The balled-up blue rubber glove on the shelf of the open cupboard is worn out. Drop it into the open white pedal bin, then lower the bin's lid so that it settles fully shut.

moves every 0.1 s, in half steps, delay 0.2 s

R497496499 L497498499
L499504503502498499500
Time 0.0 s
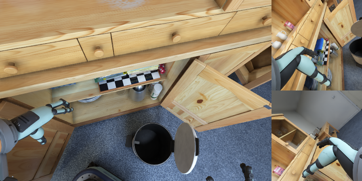C567 R558588237480483596597508522080t513490603i518589604m503590605e554588119 L453595265500600500452500412080t513510603i518411604m503411605e420605201

L499512507502494499500e464506509
L501532518503488496500e428508522
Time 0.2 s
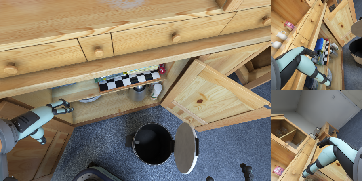C567 R558588237480483596597508522080t513490603i518589604m503590605e554588119 L453596265500600500453500412080t513510603i518411604m503411605e419605201

L505554529506480494500e394506532
L506572540509472491500e386498538
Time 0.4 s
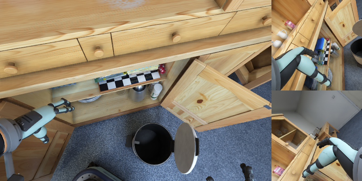C567 R558588237480483596597508522080t513490603i518589604m503590605e554588119 L454599267501600501457501410080t513510603i518411604m503411605e411606203

L507584546510468490500e410492532
R499498498 L508592548512466489500e449494515
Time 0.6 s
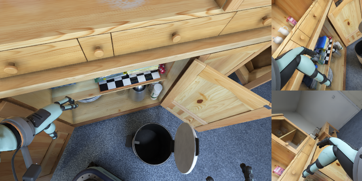C567 R558588237480483596597508522080t513490603i518589604m503590605e554588119 L454605270502600504464504407080t513510603i518411604m503411605e405606205

L511592549512466489500e481496504
L510588547510468490500e504500503
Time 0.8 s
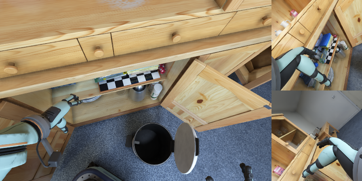C567 R558588237480483596597508522080t513490603i518589604m503590605e554588119 L455615276505600508476509403080t513510603i518411604m503410605e395605209

L510580543510470490500e516500505
L507562533510476492500e513500511
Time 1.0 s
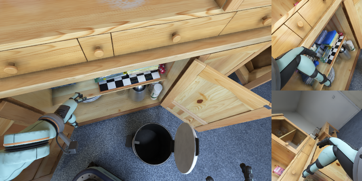C567 R558588237480483596597508522080t513490603i518589604m503590605e554588119 L457627283508599514492514401080t513510603i518411604m503410605e394605210

L505540520506484494500e506498515
L501520511503492496500
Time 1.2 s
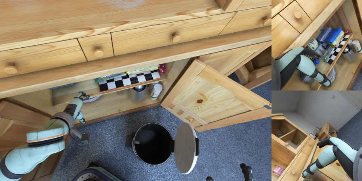C567 R558588237480483596597508522080t513490603i518589604m503590605e554588119 L458634286509598517500517401080t513510603i518411604m503410605e395605210

L500504504
hold
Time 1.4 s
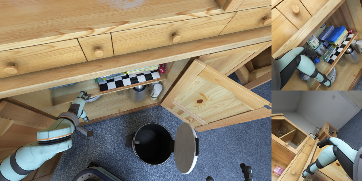C567 R558588237480483596597508522080t513490603i518589604m503590605e554588119 L458638288509598519506518402080t513510603i518411604m503410605e396605212

hold
hold
hold
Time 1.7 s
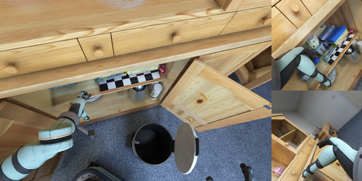C567 R558588237480483596597508522080t513490603i518589604m503590605e554588119 L458638288510598519506519402080t513510603i518411604m503410605e396605212

L497496499
hold
L499496498
L499496498
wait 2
R499500498 L499502498
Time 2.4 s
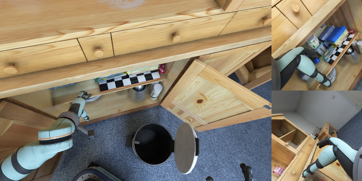C567 R558588237480483596597508522080t513490603i518589604m503590605e554588119 L458638288510598519506519402080t513510603i518411604m503410605e396605212

R499510498e504512503 L499512498e501514502
R498524501e506526503 L497524499500498500500e501530502
R498536501498500501500e506538503 L497534499e501542502
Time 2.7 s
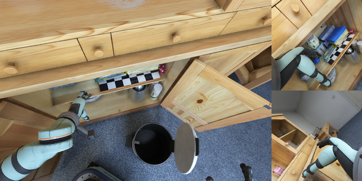C567 R558588237480483596597508522080t513490603i518589604m503590605e554589119 L459638288510598519506519402080t513510603i518411604m503410605e396606212

R500542500e505542502 L499542498500500500500e501546502
R499550498e504546503 L499550498e500548500
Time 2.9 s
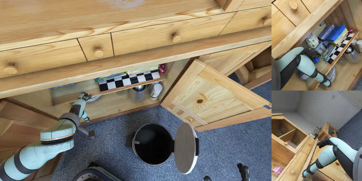C567 R558592237480483596597508522080t513490603i518589604m503590605e554593119 L458642288509598519507518402080t513510603i518411604m503410605e396610212

R497546499e504546503 L499548498500500500500e501548502
R497540499e506544503 L499540498e501548502
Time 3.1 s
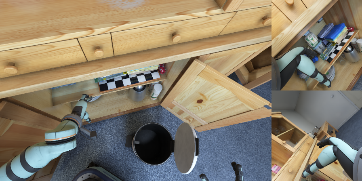C567 R558597237480484597597509522080t513490603i518589604m503590605e555595119 L458646288509598519506518402080t513510603i518411604m503410605e396613212

R499536498e508542502 L497538499500500500500e501548502
R499536498500500500500e508542502 L497538499e501548502
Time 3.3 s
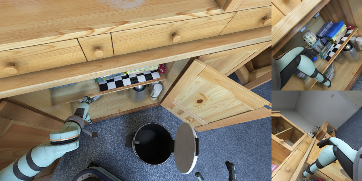C567 R558604237480484597597509522080t513490603i518589604m503590605e555603120 L458654288509598518506518402080t513510603i518411604m503410605e396621212

R499536498e508542502 L499536498500500500500e502548503
R497536499e506544503 L499536498e504550503
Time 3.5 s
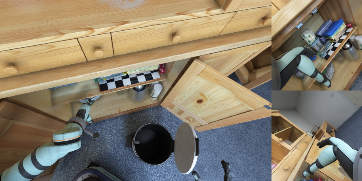C567 R558608237480484597597509522080t513490603i518589604m503590605e556607120 L458659288509598518506518402080t513510603i518411604m503410605e395626212

R498538501e507546505 L499538498e503550501
R500534500e509544504 L500536500e502550503
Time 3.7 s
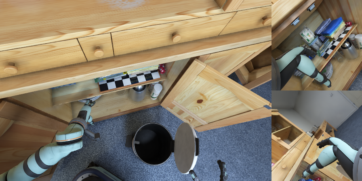C567 R558613237480484597597509522080t513490603i518589604m503590605e557612120 L458663288509598518506518402080t513510603i518411604m503410605e396632212

R499534498e511542503 L498536501e502550503
R497536499e509544504 L497536499e503552501
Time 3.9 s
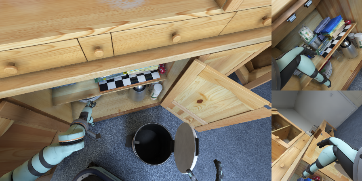C567 R558617237480484597597509522080t513490603i518589604m503590605e557615120 L458666288509598518506517402080t513510603i518411604m503410605e396635212

R497536499e509546504 L499536498e503552501
R499532498e511544503 L500534500e504552503
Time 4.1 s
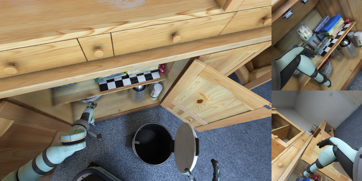C567 R558622237480484597597509522080t513490603i518589604m503590605e559622120 L458672288509598518506517402080t513510603i518411604m503410605e396643212

R499532498e511544503 L500534500e504552503
R499534498e509544504 L498534501e502552503
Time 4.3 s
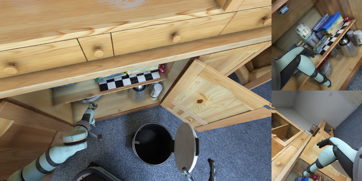C567 R558626237480484597597509522080t513490603i518589604m503590605e560624120 L458675288509598518506517402080t513510603i518411604m503410605e396646212

R499532498502500499500e512542505 L498532501e502552503
R497522499e515540506 L500524500502500499500e505552504
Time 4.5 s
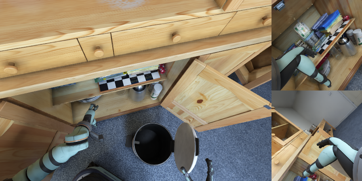C567 R558631237480484597597509522080t513490603i518589604m503590605e561631121 L458681288509598518506517402080t513510603i518411604m503410605e396655212

R496512497e515534506 L500514500e506546503
R498500497502500499500e509518504 L501502502502500499500e506526503
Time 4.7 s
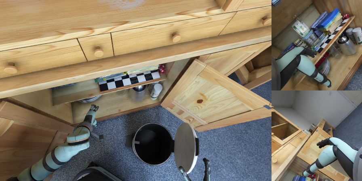C567 R558634237480484597597509522080t513490603i518589604m503590605e562633121 L458683288509598518506518402080t513510603i518411604m503410605e396658212

R499494498503500498500e505504504 L500494500
hold
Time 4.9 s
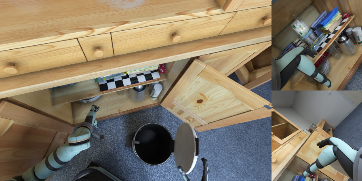C567 R558636237480484597597508522080t513490603i518589604m503590605e564637121 L458686288509598519506518402080t513510603i518411604m503410605e397664213

R497500499
hold
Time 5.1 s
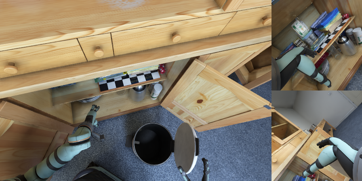C567 R558635237480483596597508522080t513490603i518589604m503590605e564637121 L459684288509598519506519402080t513510603i518411604m503410605e398664213

hold
L495500507502498499500
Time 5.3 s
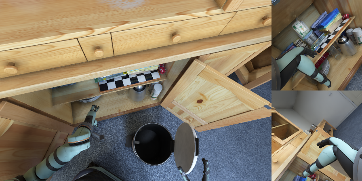C567 R558635237480482596597507522080t513490603i518589604m503590605e564637121 L458685288509598519506519402080t513510603i518411604m503410605e397664213

L491500517503494496500
L482500538504488495500
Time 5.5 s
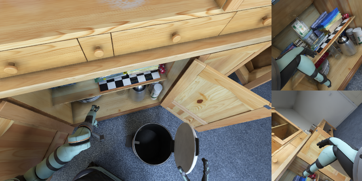C567 R558635237480483596597508522080t513490603i518589604m503590605e564637121 L458685288509598519506519402080t513510603i518411604m503410605e397664213

L473498559507480492500
L468498575510474490500e514504533
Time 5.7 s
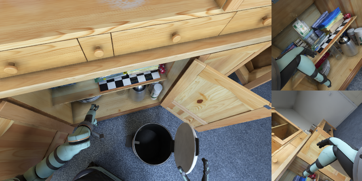C567 R558635237480483596597508522080t513490603i518589604m503590605e564637121 L457685291510597521510520402080t513510603i518411604m503410605e398664214

L463498585510470490500e516504541
L460498589512468489500e521504546
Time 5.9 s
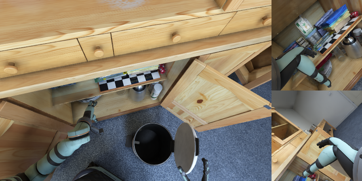C567 R558635237480483596597508522080t513490603i518589604m503590605e564637121 L454685299512596524519522404080t513510603i518411604m503410605e399665217

L458498590512466489500e526504547
L459498591512466489500e529502552
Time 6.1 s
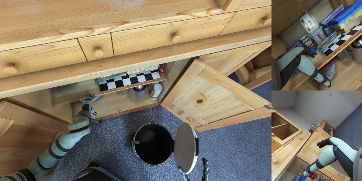C567 R558635237480483596597508522080t513490603i518589604m503590605e564637121 L450685309513595530531524408080t513510603i518411604m503410605e401665222

R499498498 L461496590512468489500e531498556
L461496590510468490500e531494560
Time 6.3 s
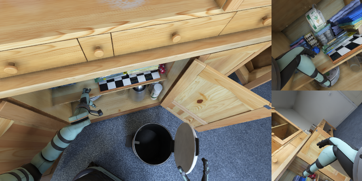C567 R558635237480483596597508522080t513490603i518589604m503590605e564637121 L446685319513593535544527414080t513510603i518411604m503410605e404665228

L460498593510466490500
L460500593512466489500
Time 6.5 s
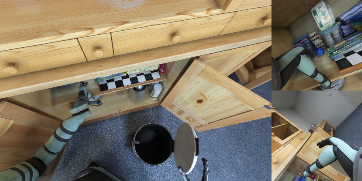C567 R558635237480483596597508522080t513490603i518589604m503590605e564637121 L441685330512591540555528421080t513510603i518411604m503410605e408665234

L459500591512468489500
L464500584510470490500
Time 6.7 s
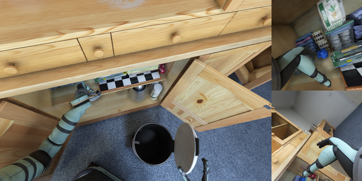C567 R558635237480483596597508522080t513490603i518589604m503590605e564637121 L438685338511589544563528428080t513510603i518411604m503410605e410664238

L469504572509474491500
L476504552508480493500e515478551
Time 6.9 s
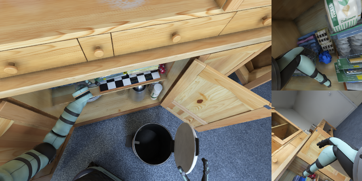C567 R558635237480483596597508522080t513490603i518589604m503590605e564637121 L433685351509586550575527439080t513510603i518411604m503410605e415661249

L485502531506486494500
L493500516
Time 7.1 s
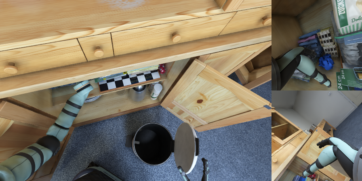C567 R558635237480483596597508522080t513490603i518589604m503590605e564637121 L430686358507585553581526447080t513510603i518411604m503410605e417659254

L498498505502498499500
L499498498
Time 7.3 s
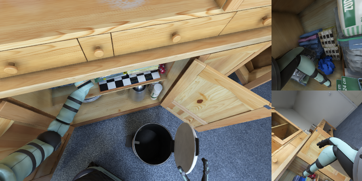C567 R558635237480483596597508522080t513490603i518589604m503590605e564637121 L429687360506584554583526451080t513510603i518411604m503410605e417658255

hold
hold
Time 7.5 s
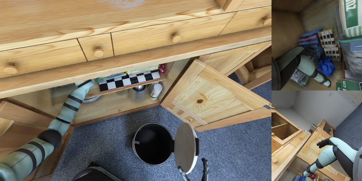C567 R558635237480483596597508522080t513490603i518589604m503590605e564637121 L428687361506583555584526452080t513510603i518411604m503410605e418658256

L494502506500498500500
L487510514503496498500
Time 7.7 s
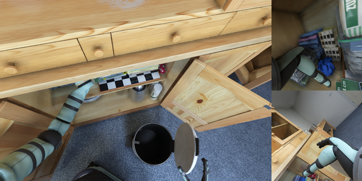C567 R558635237480483596597508522080t513490603i518589604m503590605e564637121 L428687361506583555584526452080t513510603i518411604m503410605e418658256

L479522523504494495500
L472534536505492493500
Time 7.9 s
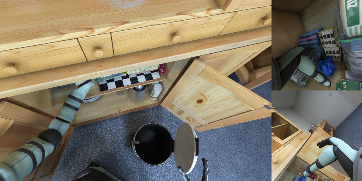C567 R558635237480483596597508522080t513490603i518589604m503590605e564637121 L427688363505583556585526453080t513510603i518411604m503410605e417657257

L471538539505492493500
L478540535504494495500
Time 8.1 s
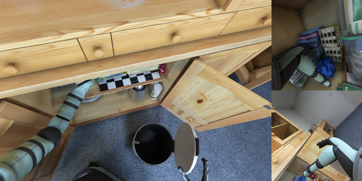C567 R558635237480483596597508522080t513490603i518589604m503590605e564637121 L424692367506582557587524457080t513510603i518411604m503410605e417655261

L487538530503496496500
L491536525
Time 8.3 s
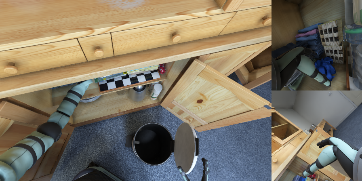C567 R558635237480483596597508522080t513490603i518589604m503590605e564637121 L422697371506581559588523459080t513510603i518411604m503410605e418652266

L495526516502500499500
L496516509
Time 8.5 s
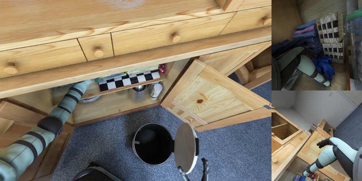C567 R558635237480483596597508522080t513490603i518589604m503590605e564637121 L421702375506580559589523460080t513510603i518411604m503410605e420648271

L497506502
L499498498
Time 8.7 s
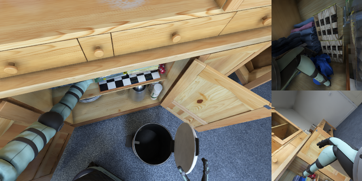C567 R558635237480483596597508522080t513490603i518589604m503590605e564637121 L420704376506580560589523460080t513510603i518411604m503410605e421646273

hold
hold
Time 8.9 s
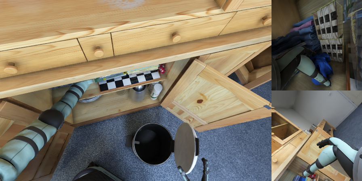C567 R558635237480483596597508522080t513490603i518589604m503590605e564637121 L420705376506580560589523460080t513510603i518411604m503410605e422644275

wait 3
L499492494
hold
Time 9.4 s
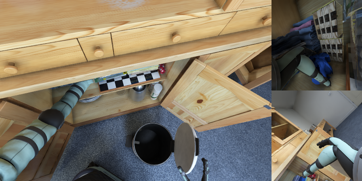C567 R558635237480483596597508522080t513490603i518589604m503590605e564637121 L420705376506580560589523460080t513510603i518411604m503410605e422644275

hold
hold
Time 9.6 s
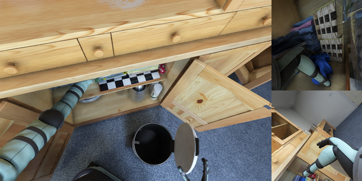C567 R558635237480483596597508522080t513490603i518589604m503590605e564637121 L420704376506580560589523460080t513510603i518411604m503410605e421645274

Lt500497501i500503501m500504500
Lt500495501i500505501m500505500
Lm500505500
Lt500495500i500505500m500505500
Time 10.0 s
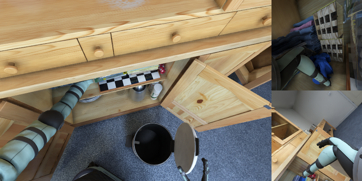C567 R558635237480483596597508522080t513490603i518589604m503590605e564637121 L420704376506580560589523460080t513509604i518412605m503412605e422645274

Lt500495500i500505500m500505500
Lt500495500i500505500m500505500
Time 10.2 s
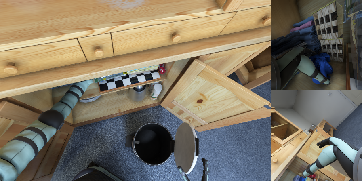C567 R558635237480483596597508522080t513490603i518589604m503590605e564637121 L420704376506580560589523460077t513506604i518416605m503415605e422645274

Lt500494500i500505500m500505500
Lt500499500i500505500m500500501
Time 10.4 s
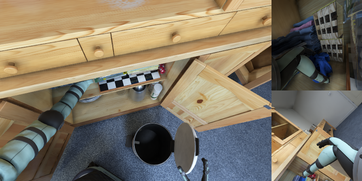C567 R558635237480483596597508522080t513490603i518589604m503590605e564637121 L420704376506580560589523460071t513503604i518420605m503418605e422645274

Li500505500m500499500
Lt499496501i500501500m500501500
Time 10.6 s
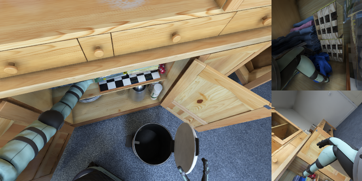C567 R558635237480483596597508522080t513490603i518589604m503590605e564637121 L420704376506580560589523460068t513502604i518423605m503419605e422645274

Lt500488501i500503501m500504500
Lt500482501i500507501m500506500
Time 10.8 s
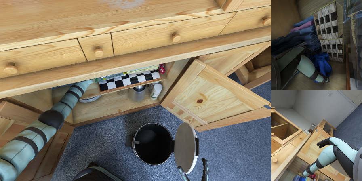C567 R558635237480483596597508522080t513490603i518589604m503590605e564637121 L420704376506580560589523460068t513502604i518425605m503418605e422645274

L500492496t501480500i500511500m500507500
L500486496t501482500
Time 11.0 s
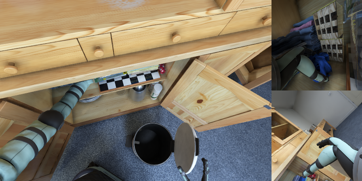C567 R558635237480483596597508522080t513490603i518589604m503590605e564637121 L420704376506580560589523460066t513500605i518424606m503419605e422645274

L499476494m500507500
L500462491
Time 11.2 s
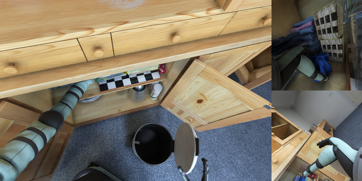C567 R558635237480483596597508522080t513490603i518589604m503590605e564637121 L420704376506580560589523460063t513498605i518426606m503419605e421645274

L499454489i499508500
L497462490
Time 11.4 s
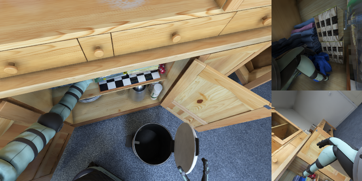C567 R558635237480483596597508522080t513490603i518589604m503590605e564637121 L420700375506580560589523460062t513498605i518426605m503420605e419648270

L498474492
L500486496
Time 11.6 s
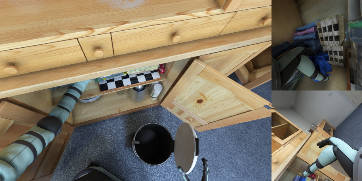C567 R558635237480483596597508522080t513490603i518589604m503590605e564637121 L420696374506580560589523460062t513498605i518426605m503420605e418650268

hold
hold
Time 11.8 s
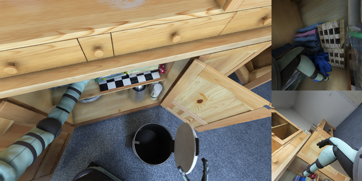C567 R558635237480483596597508522080t513490603i518589604m503590605e564637121 L420694374507580560589523460062t513498605i517426605m503420605e418651267

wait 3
L500498500
hold
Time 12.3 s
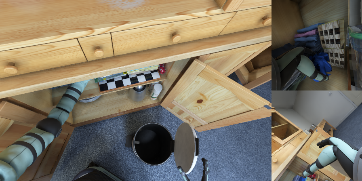C567 R558635237480483596597508522080t513490603i518589604m503590605e564637121 L420694374506580560589523460062t513498605i517426605m503420605e418651267

hold
hold
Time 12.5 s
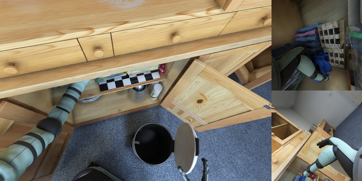C567 R558635237480483596597508522080t513490603i518589604m503590605e564637121 L420695374506580560589523460062t513498605i517426605m503420605e418651267

L504488486502502499500
L512482473506506499500
L527474453511514499500e475534447
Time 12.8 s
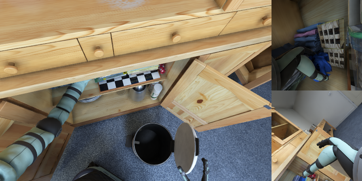C567 R558635237480483596597508522080t513490603i518589604m503590605e564637121 L420695374506580560589523460062t513498605i517426605m503420605e418651267

L540466436514520501500
L549462427516526500500
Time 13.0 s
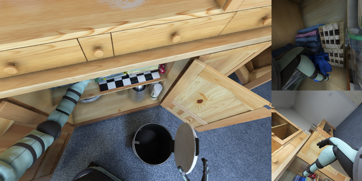C567 R558635237480483596597508522080t513490603i518589604m503590605e564637121 L422692370509578562587524457062t513498605i517426605m503420605e415656260

L557466425516530500500
L561472429516532500500e463518438
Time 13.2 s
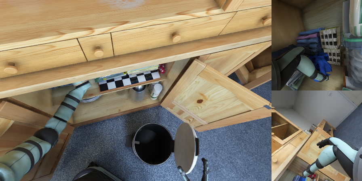C567 R558635237480483596597508522080t513490603i518589604m503590605e564637121 L426689364512576564585526453062t513498605i517426605m503420605e413658255

L566478433514534501500e463510450
L569484434512536500500e468508458
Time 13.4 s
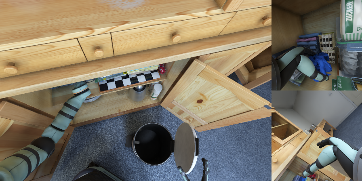C567 R558635237480483596597508522080t513490603i518589604m503590605e564637121 L434685354521571567577530444062t513498605i517426605m503420605e408662243

L574490436510536501500e473506464
L578494438508536502500e479502475
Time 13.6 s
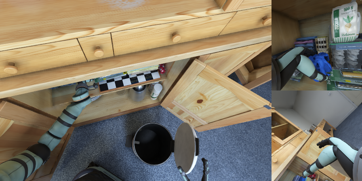C567 R558635237480483596597508522080t513490603i518589604m503590605e564637121 L442683347530568567569533436062t513498605i517426605m503420605e404663238

L580496437507536501500e482500480
L581498436507534501500e488500486
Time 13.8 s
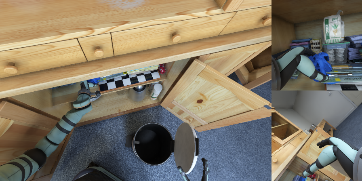C567 R558635237480483596597508522080t513490603i518589604m503590605e564637121 L448682342536566566562535430062t513498605i517426605m503420605e403664236

L582502438505534502500e493500492
L583506440504534503500e498500497
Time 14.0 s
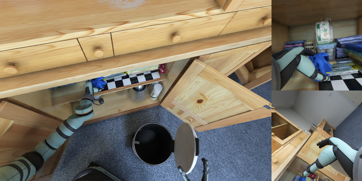C567 R558635237480483596597508522080t513490603i518589604m503590605e564637121 L457682335544565562553538424062t513498605i517426605m503420605e401664234

L582508438505532504500e503500501
L582508438504532503500e505500504
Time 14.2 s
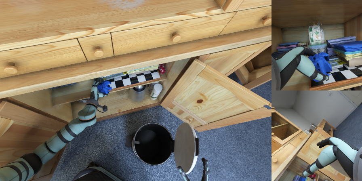C567 R558635237480483596597508522080t513490603i518589604m503590605e564637121 L469682326552564557540540418062t513498605i517426605m503420605e400664232

L582510438504532503500e508500507
L581512436502532503500t499483499e514502508
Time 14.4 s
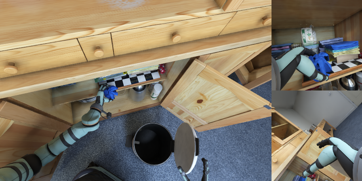C567 R558635237480483596597508522080t513490603i518589604m503590605e564637121 L478683319558564551530542414062t513498605i517426605m503420605e401664232

L580514437502532503500e518502511
L580516437502530503500e521502513
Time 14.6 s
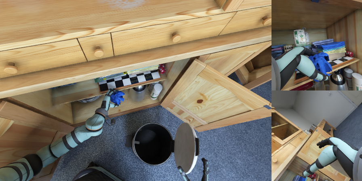C567 R558635237480483596597508522080t513490603i518589604m503590605e564637121 L487685312562564545519544412062t513498605i517426605m503420605e402664232

L577516437501530506500e524500514
L576518435501530506500e527500515
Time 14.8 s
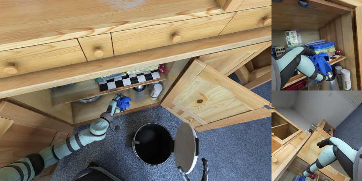C567 R558635237480483596597508522080t513490603i518589604m503590605e564637121 L496687305566564538508545411062t512498605i517426605m503420605e405664233

L575520433500530504500e529500516
L574522431501530506500e533500518
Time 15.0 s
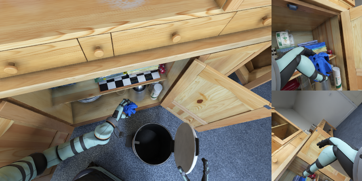C567 R558635237480483596597508522080t513490603i518589604m503590605e564637121 L505689298568566532497545411062t512498605i517426605m503420605e408665234

L572526432501532506500e536498519
L568530432501532506500t501484500e538498518
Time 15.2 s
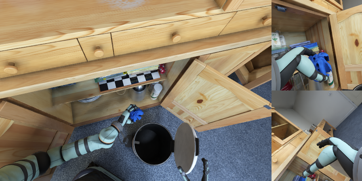C567 R558635237480483596597508522080t513490603i518589604m503590605e564637121 L514692290570567524487546412062t512498605i517426605m503420605e411665235

L564532430502530508500e539496517
L560538430502532508500e542496518
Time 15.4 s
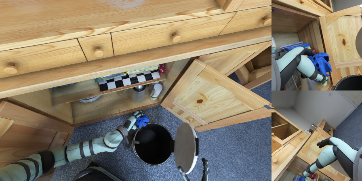C567 R558635237480483596597508522080t513490603i518589604m503590605e564637121 L520694284571568518478546414062t512498605i517426605m503420605e413665236

L556544432502534508500e545494516
L545550441503532510500e544494512
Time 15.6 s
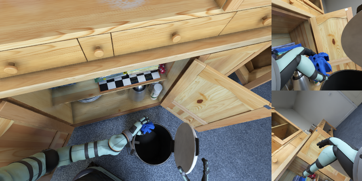C567 R558635237480483596597508522080t513490603i518589604m503590605e564637121 L529699274570571509464546419062t513498605i517426605m503420605e420664238

L532552450506528510500e542494509
L518542467505522509500e531494506
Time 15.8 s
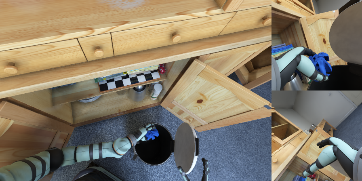C567 R558635237480483596597508522080t513490603i518589604m503590605e564637121 L534703268569572503456546423062t513498605i517426605m503420605e422664238

L508526482503514505500e522496502
L502512492
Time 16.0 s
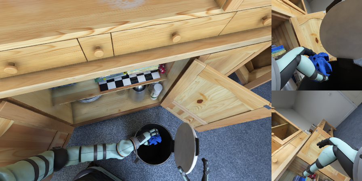C567 R558635237480483596597508522080t513490603i518589604m503590605e564637121 L537710262566575498446546429062t513498605i517426605m503420605e427663239

L499502498501502502500
hold
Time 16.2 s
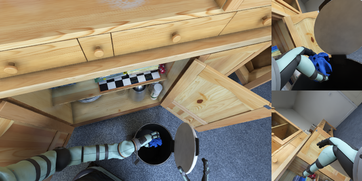C567 R558635237480483596597508522080t513490603i518589604m503590605e564637121 L539714260564576495441545433062t513498605i517426605m503420605e429663239

hold
hold
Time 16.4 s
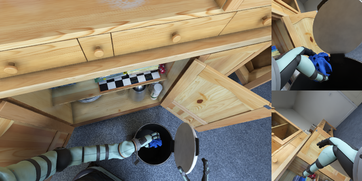C567 R558635237480483596597508522080t513490603i518589604m503590605e564637121 L539714260564577495440545434062t513498605i517426605m503420605e429663239

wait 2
L498494501
hold
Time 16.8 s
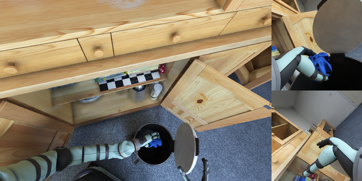C567 R558635237480483596597508522080t513490603i518589604m503590605e564637121 L539714260564577495440545434062t513498605i517426605m503420605e429663239

hold
hold
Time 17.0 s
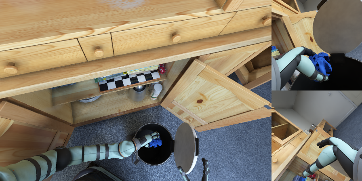C567 R558635237480483596597508522080t513490603i518589604m503590605e564637121 L539714260564577495440545434062t513498605i517426605m503420605e429663239

Lt501492500i500504500m500503500
Lt501500500i500501500m500501500
Lt500501500i500499500m500499500
Lt499501500i500498500m500498500
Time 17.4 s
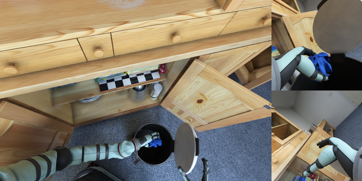C567 R558635237480483596597508522080t513490603i518589604m503590605e564637121 L539714260564577495440545434062t513498605i517426605m503420605e429663239

Lt499501500i500497500m500497500
Lt500502500i500497500m500497500
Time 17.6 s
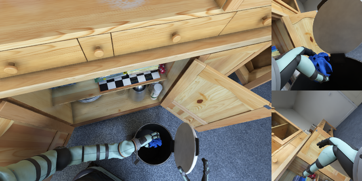C567 R558635237480483596597508522080t513490603i518589604m503590605e564637121 L539714260564577495440545434065t513501604i518425605m503420605e429663239

Lt500507500i500489500m500493500
Lt500509499i500489499
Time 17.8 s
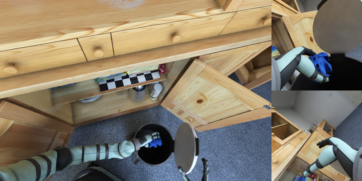C567 R558635237480483596597508522080t513490603i518589604m503590605e564637121 L539714260564577495440545434069t513502604i518423605m503417605e429663239

Li500492499
hold
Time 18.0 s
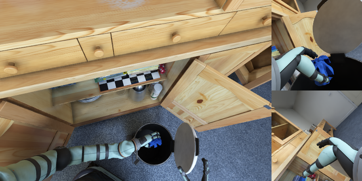C567 R558635237480483596597508522080t513490603i518589604m503590605e564637121 L539714260564577495440545434074t513504604i518419606m503415605e429663239

hold
hold
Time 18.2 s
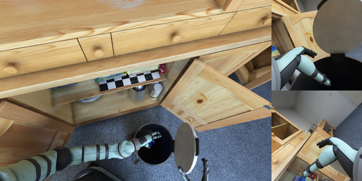C567 R558635237480483596597508522080t513490603i518589604m503590605e564637121 L539714260564577495440545434080t512510603i518412605m503411605e429663239

L500494500i500499500
L500492500499502498500
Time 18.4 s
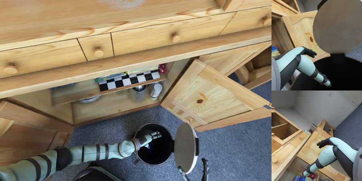C567 R558635237480483596597508522080t513490603i518589604m503590605e564637121 L539714260564577495440545434080t512511603i518412604m503411605e429663239

L501484502500506496500
L503472505501512493500
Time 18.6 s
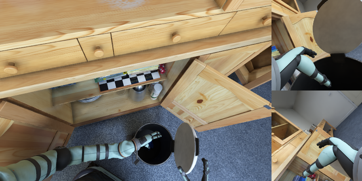C567 R558635237480483596597508522080t513490603i518589604m503590605e564637121 L539713260564577494440545434080t512511603i518411604m503411605e429663240

L510456510499520489500
L518440515499528487500
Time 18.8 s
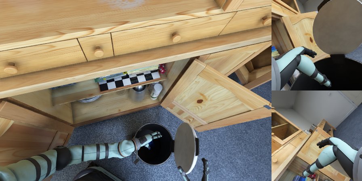C567 R558635237480483596597508522080t513490603i518589604m503590605e564637121 L539712260565575492439546436080t512511603i518411604m503411605e428662242

L524428523499532487500
L529420527499534489500
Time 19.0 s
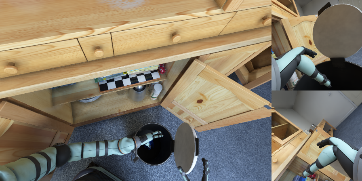C567 R558635237480483596597508522080t513490603i518589604m503590605e564637121 L540708261567573488437548439080t512511603i518412604m503411605e428662244

L532414528498536492500
L533410527498538497500e537446575
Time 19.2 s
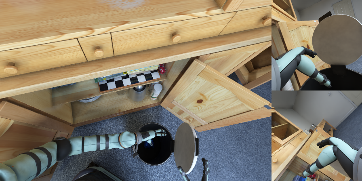C567 R558635237480483596597508522080t513490603i518589604m503590605e564637121 L543701263569570480432551447080t512511603i518412604m503411605e429659250

L538408522497538499500e546440570
L538406515497536504500e556432563
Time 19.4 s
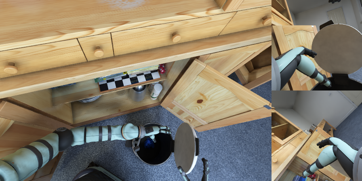C567 R558635237480483596597508522080t513490603i518589604m503590605e564637121 L548689267566568467426553459080t512511603i518412604m503411605e434651264

L543404508499536507500e564424554
L549404498503536510500e577416539
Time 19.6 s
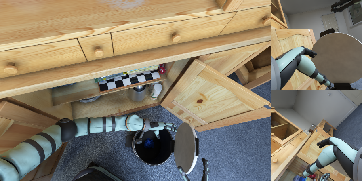C567 R558635237480483596597508522080t513490603i518589604m503590605e564637121 L552680269560568458420552470080t512511603i518412604m503411605e439643271

L555410483505534513500
L558416472506532515500
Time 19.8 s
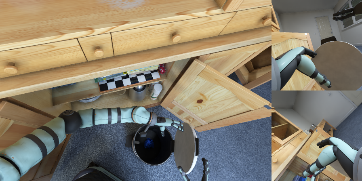C567 R558635237480483596597508522080t513490603i518589604m503590605e564637121 L557670269552570450415549481080t512511603i518412604m503411605e447634276

L553432468510528517500
L546450467511524516500
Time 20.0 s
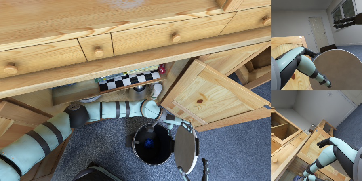C567 R558635237480483596597508522080t513490603i518589604m503590605e564637121 L563660267541573445411545494080t512511603i518412604m503411605e458624277

L535468472512518514500
L519484480509512509500
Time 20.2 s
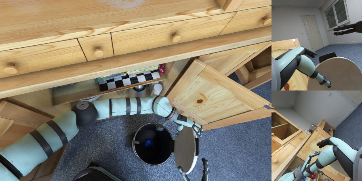C567 R558635237480483596597508522080t513490603i518589604m503590605e564637121 L568655264532577444409540502080t512511603i518412604m503411605e463619276

L508492489505506504500
hold
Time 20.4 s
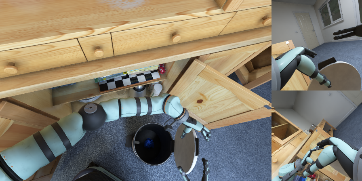C567 R558635237480483596597508522080t513490603i518589604m503590605e564637121 L573652261523581446407534513080t512511603i518412604m503411605e473612271

hold
hold
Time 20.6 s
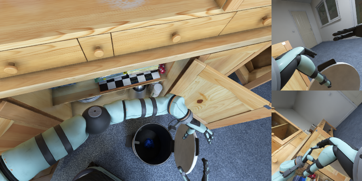C567 R558635237480483596597508522080t513490603i518589604m503590605e564637121 L573652260521582447407533514080t512511603i518412604m503411605e474611270

hold
L494496497
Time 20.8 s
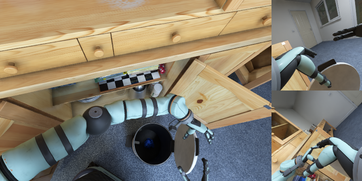C567 R558635237480483596597508522080t513490603i518589604m503590605e564637121 L573652260521582447407533514080t512511603i518412604m503411605e474611270

L493496495
hold
L495496498
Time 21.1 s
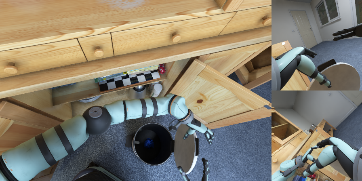C567 R558635237480483596597508522080t513490603i518589604m503590605e564637121 L573652260521582447407533514080t512511603i518412604m503411605e474611270

hold
hold
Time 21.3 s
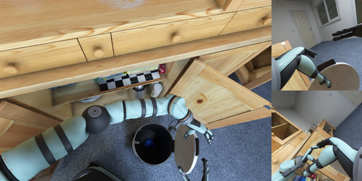C567 R558635237480483596597508522080t513490603i518589604m503590605e564637121 L573652260521582447407533514080t512511603i518412604m503411605e473611271

L498504492t500497501i500503501m500502500
L498512485501500502500t500492502i500509501m500508500
L503524477t500489501i500512501m500512500
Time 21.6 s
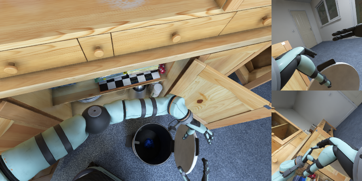C567 R558635237480483596597508522080t513490603i518589604m503590605e564637121 L573653259521582447407533514080t513510603i518412605m503411605e474612270

L505534472t500488501i500510500m500512500
L494534476503500496500t500489500i500509499m500512500
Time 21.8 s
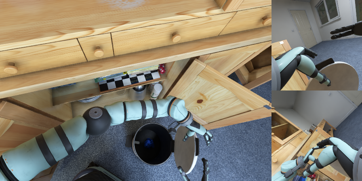C567 R558635237480483596597508522080t513490603i518589604m503590605e564637121 L574656257520582447406532514072t513504605i518421606m503418605e475613268

L478524485503498494500t500490500i500509500m500510500
L457512497502498492500t500492500i500504500m500505500
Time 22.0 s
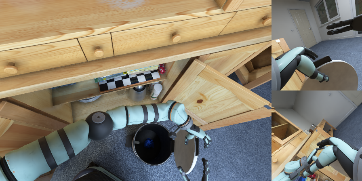C567 R558635237480483596597508522080t513490603i518589604m503590605e564637121 L574659255520582447406532515062t513498605i518425606m503424605e476614266

L437504506502498487500t500497500i500503500m500504500
L421504510503498485500t500498500i500499500
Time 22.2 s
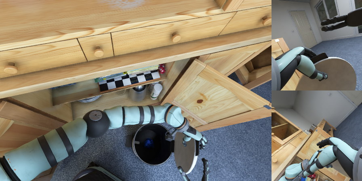C567 R558635237480483596597508522080t513490603i518589604m503590605e564637121 L572662254523583448407535514050t513493605i518430606m503430605e472617268

L412510510504498482500i500502500m500502500
L404522512504498479500t500493499i500505499m500504499
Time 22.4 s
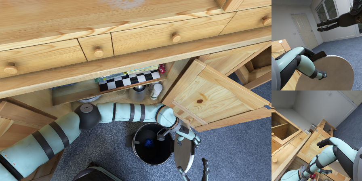C567 R558635237480483596597508522080t513490603i518589604m503590605e564637121 L562663255529582450410541514047t513490605i518431606m503431605e457623278

L401532516503496477500t501487498i500510499m500505499
L401542516503496477500m500505499
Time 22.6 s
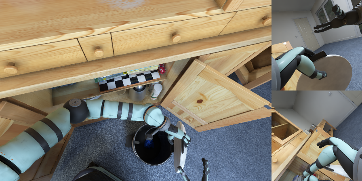C567 R558635237480483596597508522080t513490603i518589604m503590605e564637121 L552665257537580452413548513044t513489605i518432605m503431605e445628282

L403550515503496477500t500504500i500497500m500499500
L409560514503496477500t499509501i500493501m500497501
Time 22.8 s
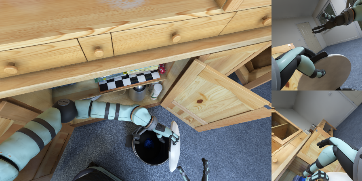C567 R558635237480483596597508522080t513490603i518589604m503590605e564637121 L544668258542578454416553513034t513482604i518437605m503434605e438632282

L416570513503494477500i500492501m500497501
L424578512503494477500i500497500
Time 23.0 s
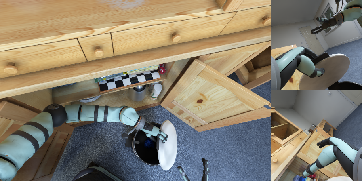C567 R558635237480483596597508522080t513490603i518589604m503590605e564637121 L532676260551574456422561512038t513485604i518434605m503433605e421643275

L433582512503494477500i500500499
L443584509503494477500i500501500
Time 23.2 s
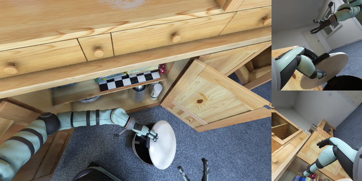C567 R558635237480483596597508522080t513490603i518589604m503590605e564637121 L525683262557571458426566511043t513488604i518431606m503432605e417647271

L451584507504494479500
L463578507504494482500
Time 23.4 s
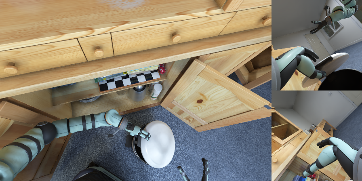C567 R558635237480483596597508522080t513490603i518589604m503590605e564637121 L517694263566564461433574510044t512489605i518432605m503432605e412656259

L469570506503494485500
L471550505503496489500
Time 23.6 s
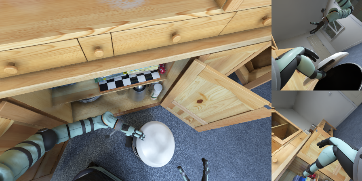C567 R558635237480483596597508522080t513490603i518589604m503590605e564637121 L513703264571560463439579509045t512489605i518432606m503432605e415658255

L467530507503498494500
L461512508
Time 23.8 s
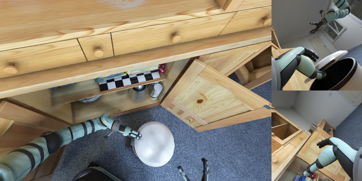C567 R558635237480483596597508522080t513490603i518589604m503590605e564637121 L511709265574557464442581508045t512489605i518432606m503432605e417659254

L459500509500500500500
L467494507t501499500
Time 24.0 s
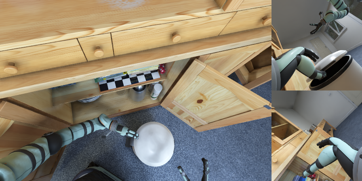C567 R558635237480483596597508522080t513490603i518589604m503590605e564637121 L507712266576556465444582509045t512490605i518432606m503432605e419659253

L479494503t500499500
hold
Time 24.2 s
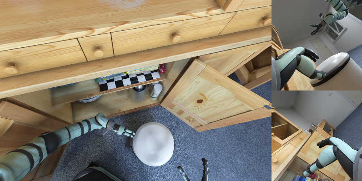C567 R558635237480483596597508522080t513490603i518589604m503590605e564637121 L503712267576556465444582509045t512489605i518432606m503432605e415659253

hold
hold
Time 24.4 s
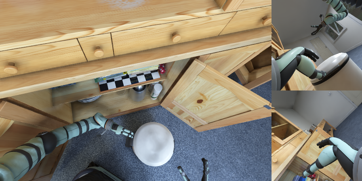C567 R558635237480483596597508522080t513490603i518589604m503590605e564637121 L501711267575556465443582509044t513489605i518432606m503432605e413659253

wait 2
L503496501
hold
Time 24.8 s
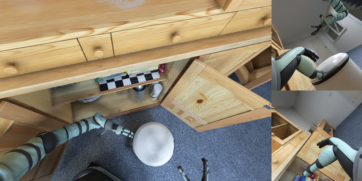C567 R558635237480483596597508522080t513490603i518589604m503590605e564637121 L501711267575556465443582509044t513489605i518432606m503432605e413659254

hold
hold
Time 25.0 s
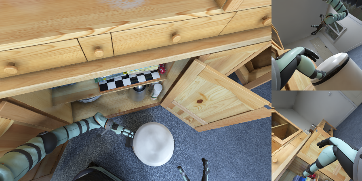C567 R558635237480483596597508522080t513490603i518589604m503590605e564637121 L501711267575556465444582509044t513489605i518432606m503432605e414659254

L496486500t500506500i500495500m500495500
L494474501t500511500i500489500m500489500
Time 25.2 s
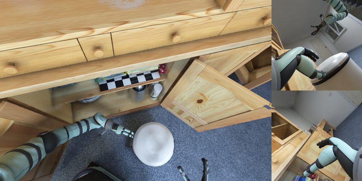C567 R558635237480483596597508522080t513490603i518589604m503590605e564637121 L501711267575556465444582509044t513489605i518432606m503432605e414659254

L495456503t500516500i500484500m500484500
L501438506t500517499i500487500m500483500
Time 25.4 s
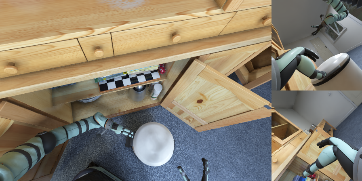C567 R558635237480483596597508522080t513490603i518589604m503590605e564637121 L501709268575556465443582509053t512493605i518427606m503428606e411658254

L516428512i500491498e475494505
L530428513i500495498e494494510
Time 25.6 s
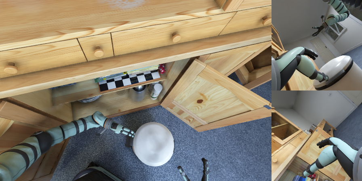C567 R558635237480483596597508522080t513490603i518589604m503590605e564637121 L501703268575556465443582509076t512505605i518416606m503416606e406658254

L537432514
L536438512
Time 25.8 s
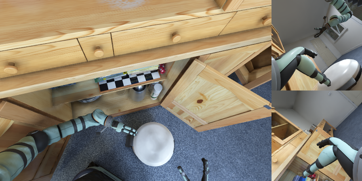C567 R558635237480483596597508522080t513490603i518589604m503590605e564637121 L504695270575556465443582509080t512510604i518415606m503411606e405657255

L525452509
L515470506
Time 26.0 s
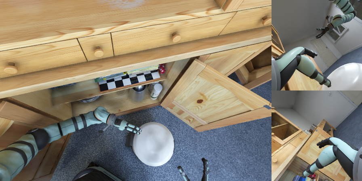C567 R558635237480483596597508522080t513490603i518589604m503590605e564637121 L509688271575556465443582509080t512510603i518415605m503411606e405656258

L508484502
hold
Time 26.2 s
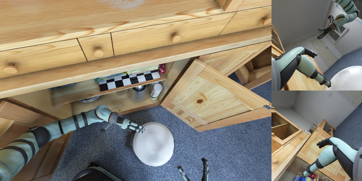C567 R558635237480483596597508522080t513490603i518589604m503590605e564637121 L510685272575556465443582509080t512510603i518415605m503411606e405655259

hold
hold
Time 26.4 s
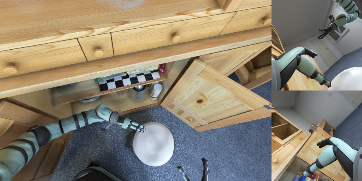C567 R558635237480483596597508522080t513490603i518589604m503590605e564637121 L511685272575556465443582509080t512510603i518415605m503411606e406655259

hold
hold
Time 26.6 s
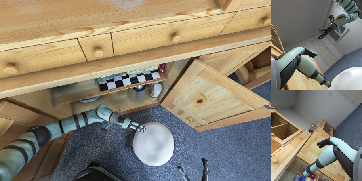C567 R558635237480483596597508522080t513490603i518589604m503590605e564637121 L511685272575556465443582509080t512510603i518415605m503411606e406655259

hold
hold
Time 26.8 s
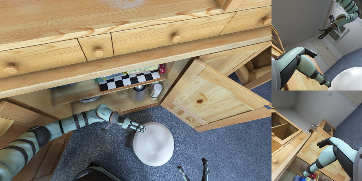C567 R558635237480483596597508522080t513490603i518589604m503590605e564637121 L511685272575556465443582509080t512510603i518415605m503411606e406655259

hold
hold
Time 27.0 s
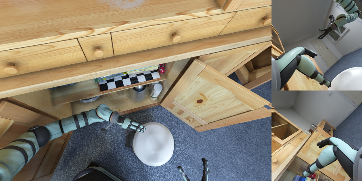C567 R558635237480483596597508522080t513490603i518589604m503590605e564637121 L511685272575556465443582509080t512510603i518415605m503411606e406655259

hold
hold
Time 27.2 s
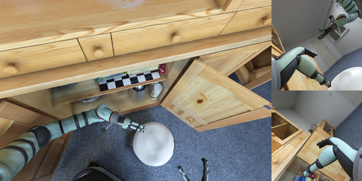C567 R558635237480483596597508522080t513490603i518589604m503590605e564637121 L511685272575556465443582509080t512510603i518415605m503411606e406655259

done
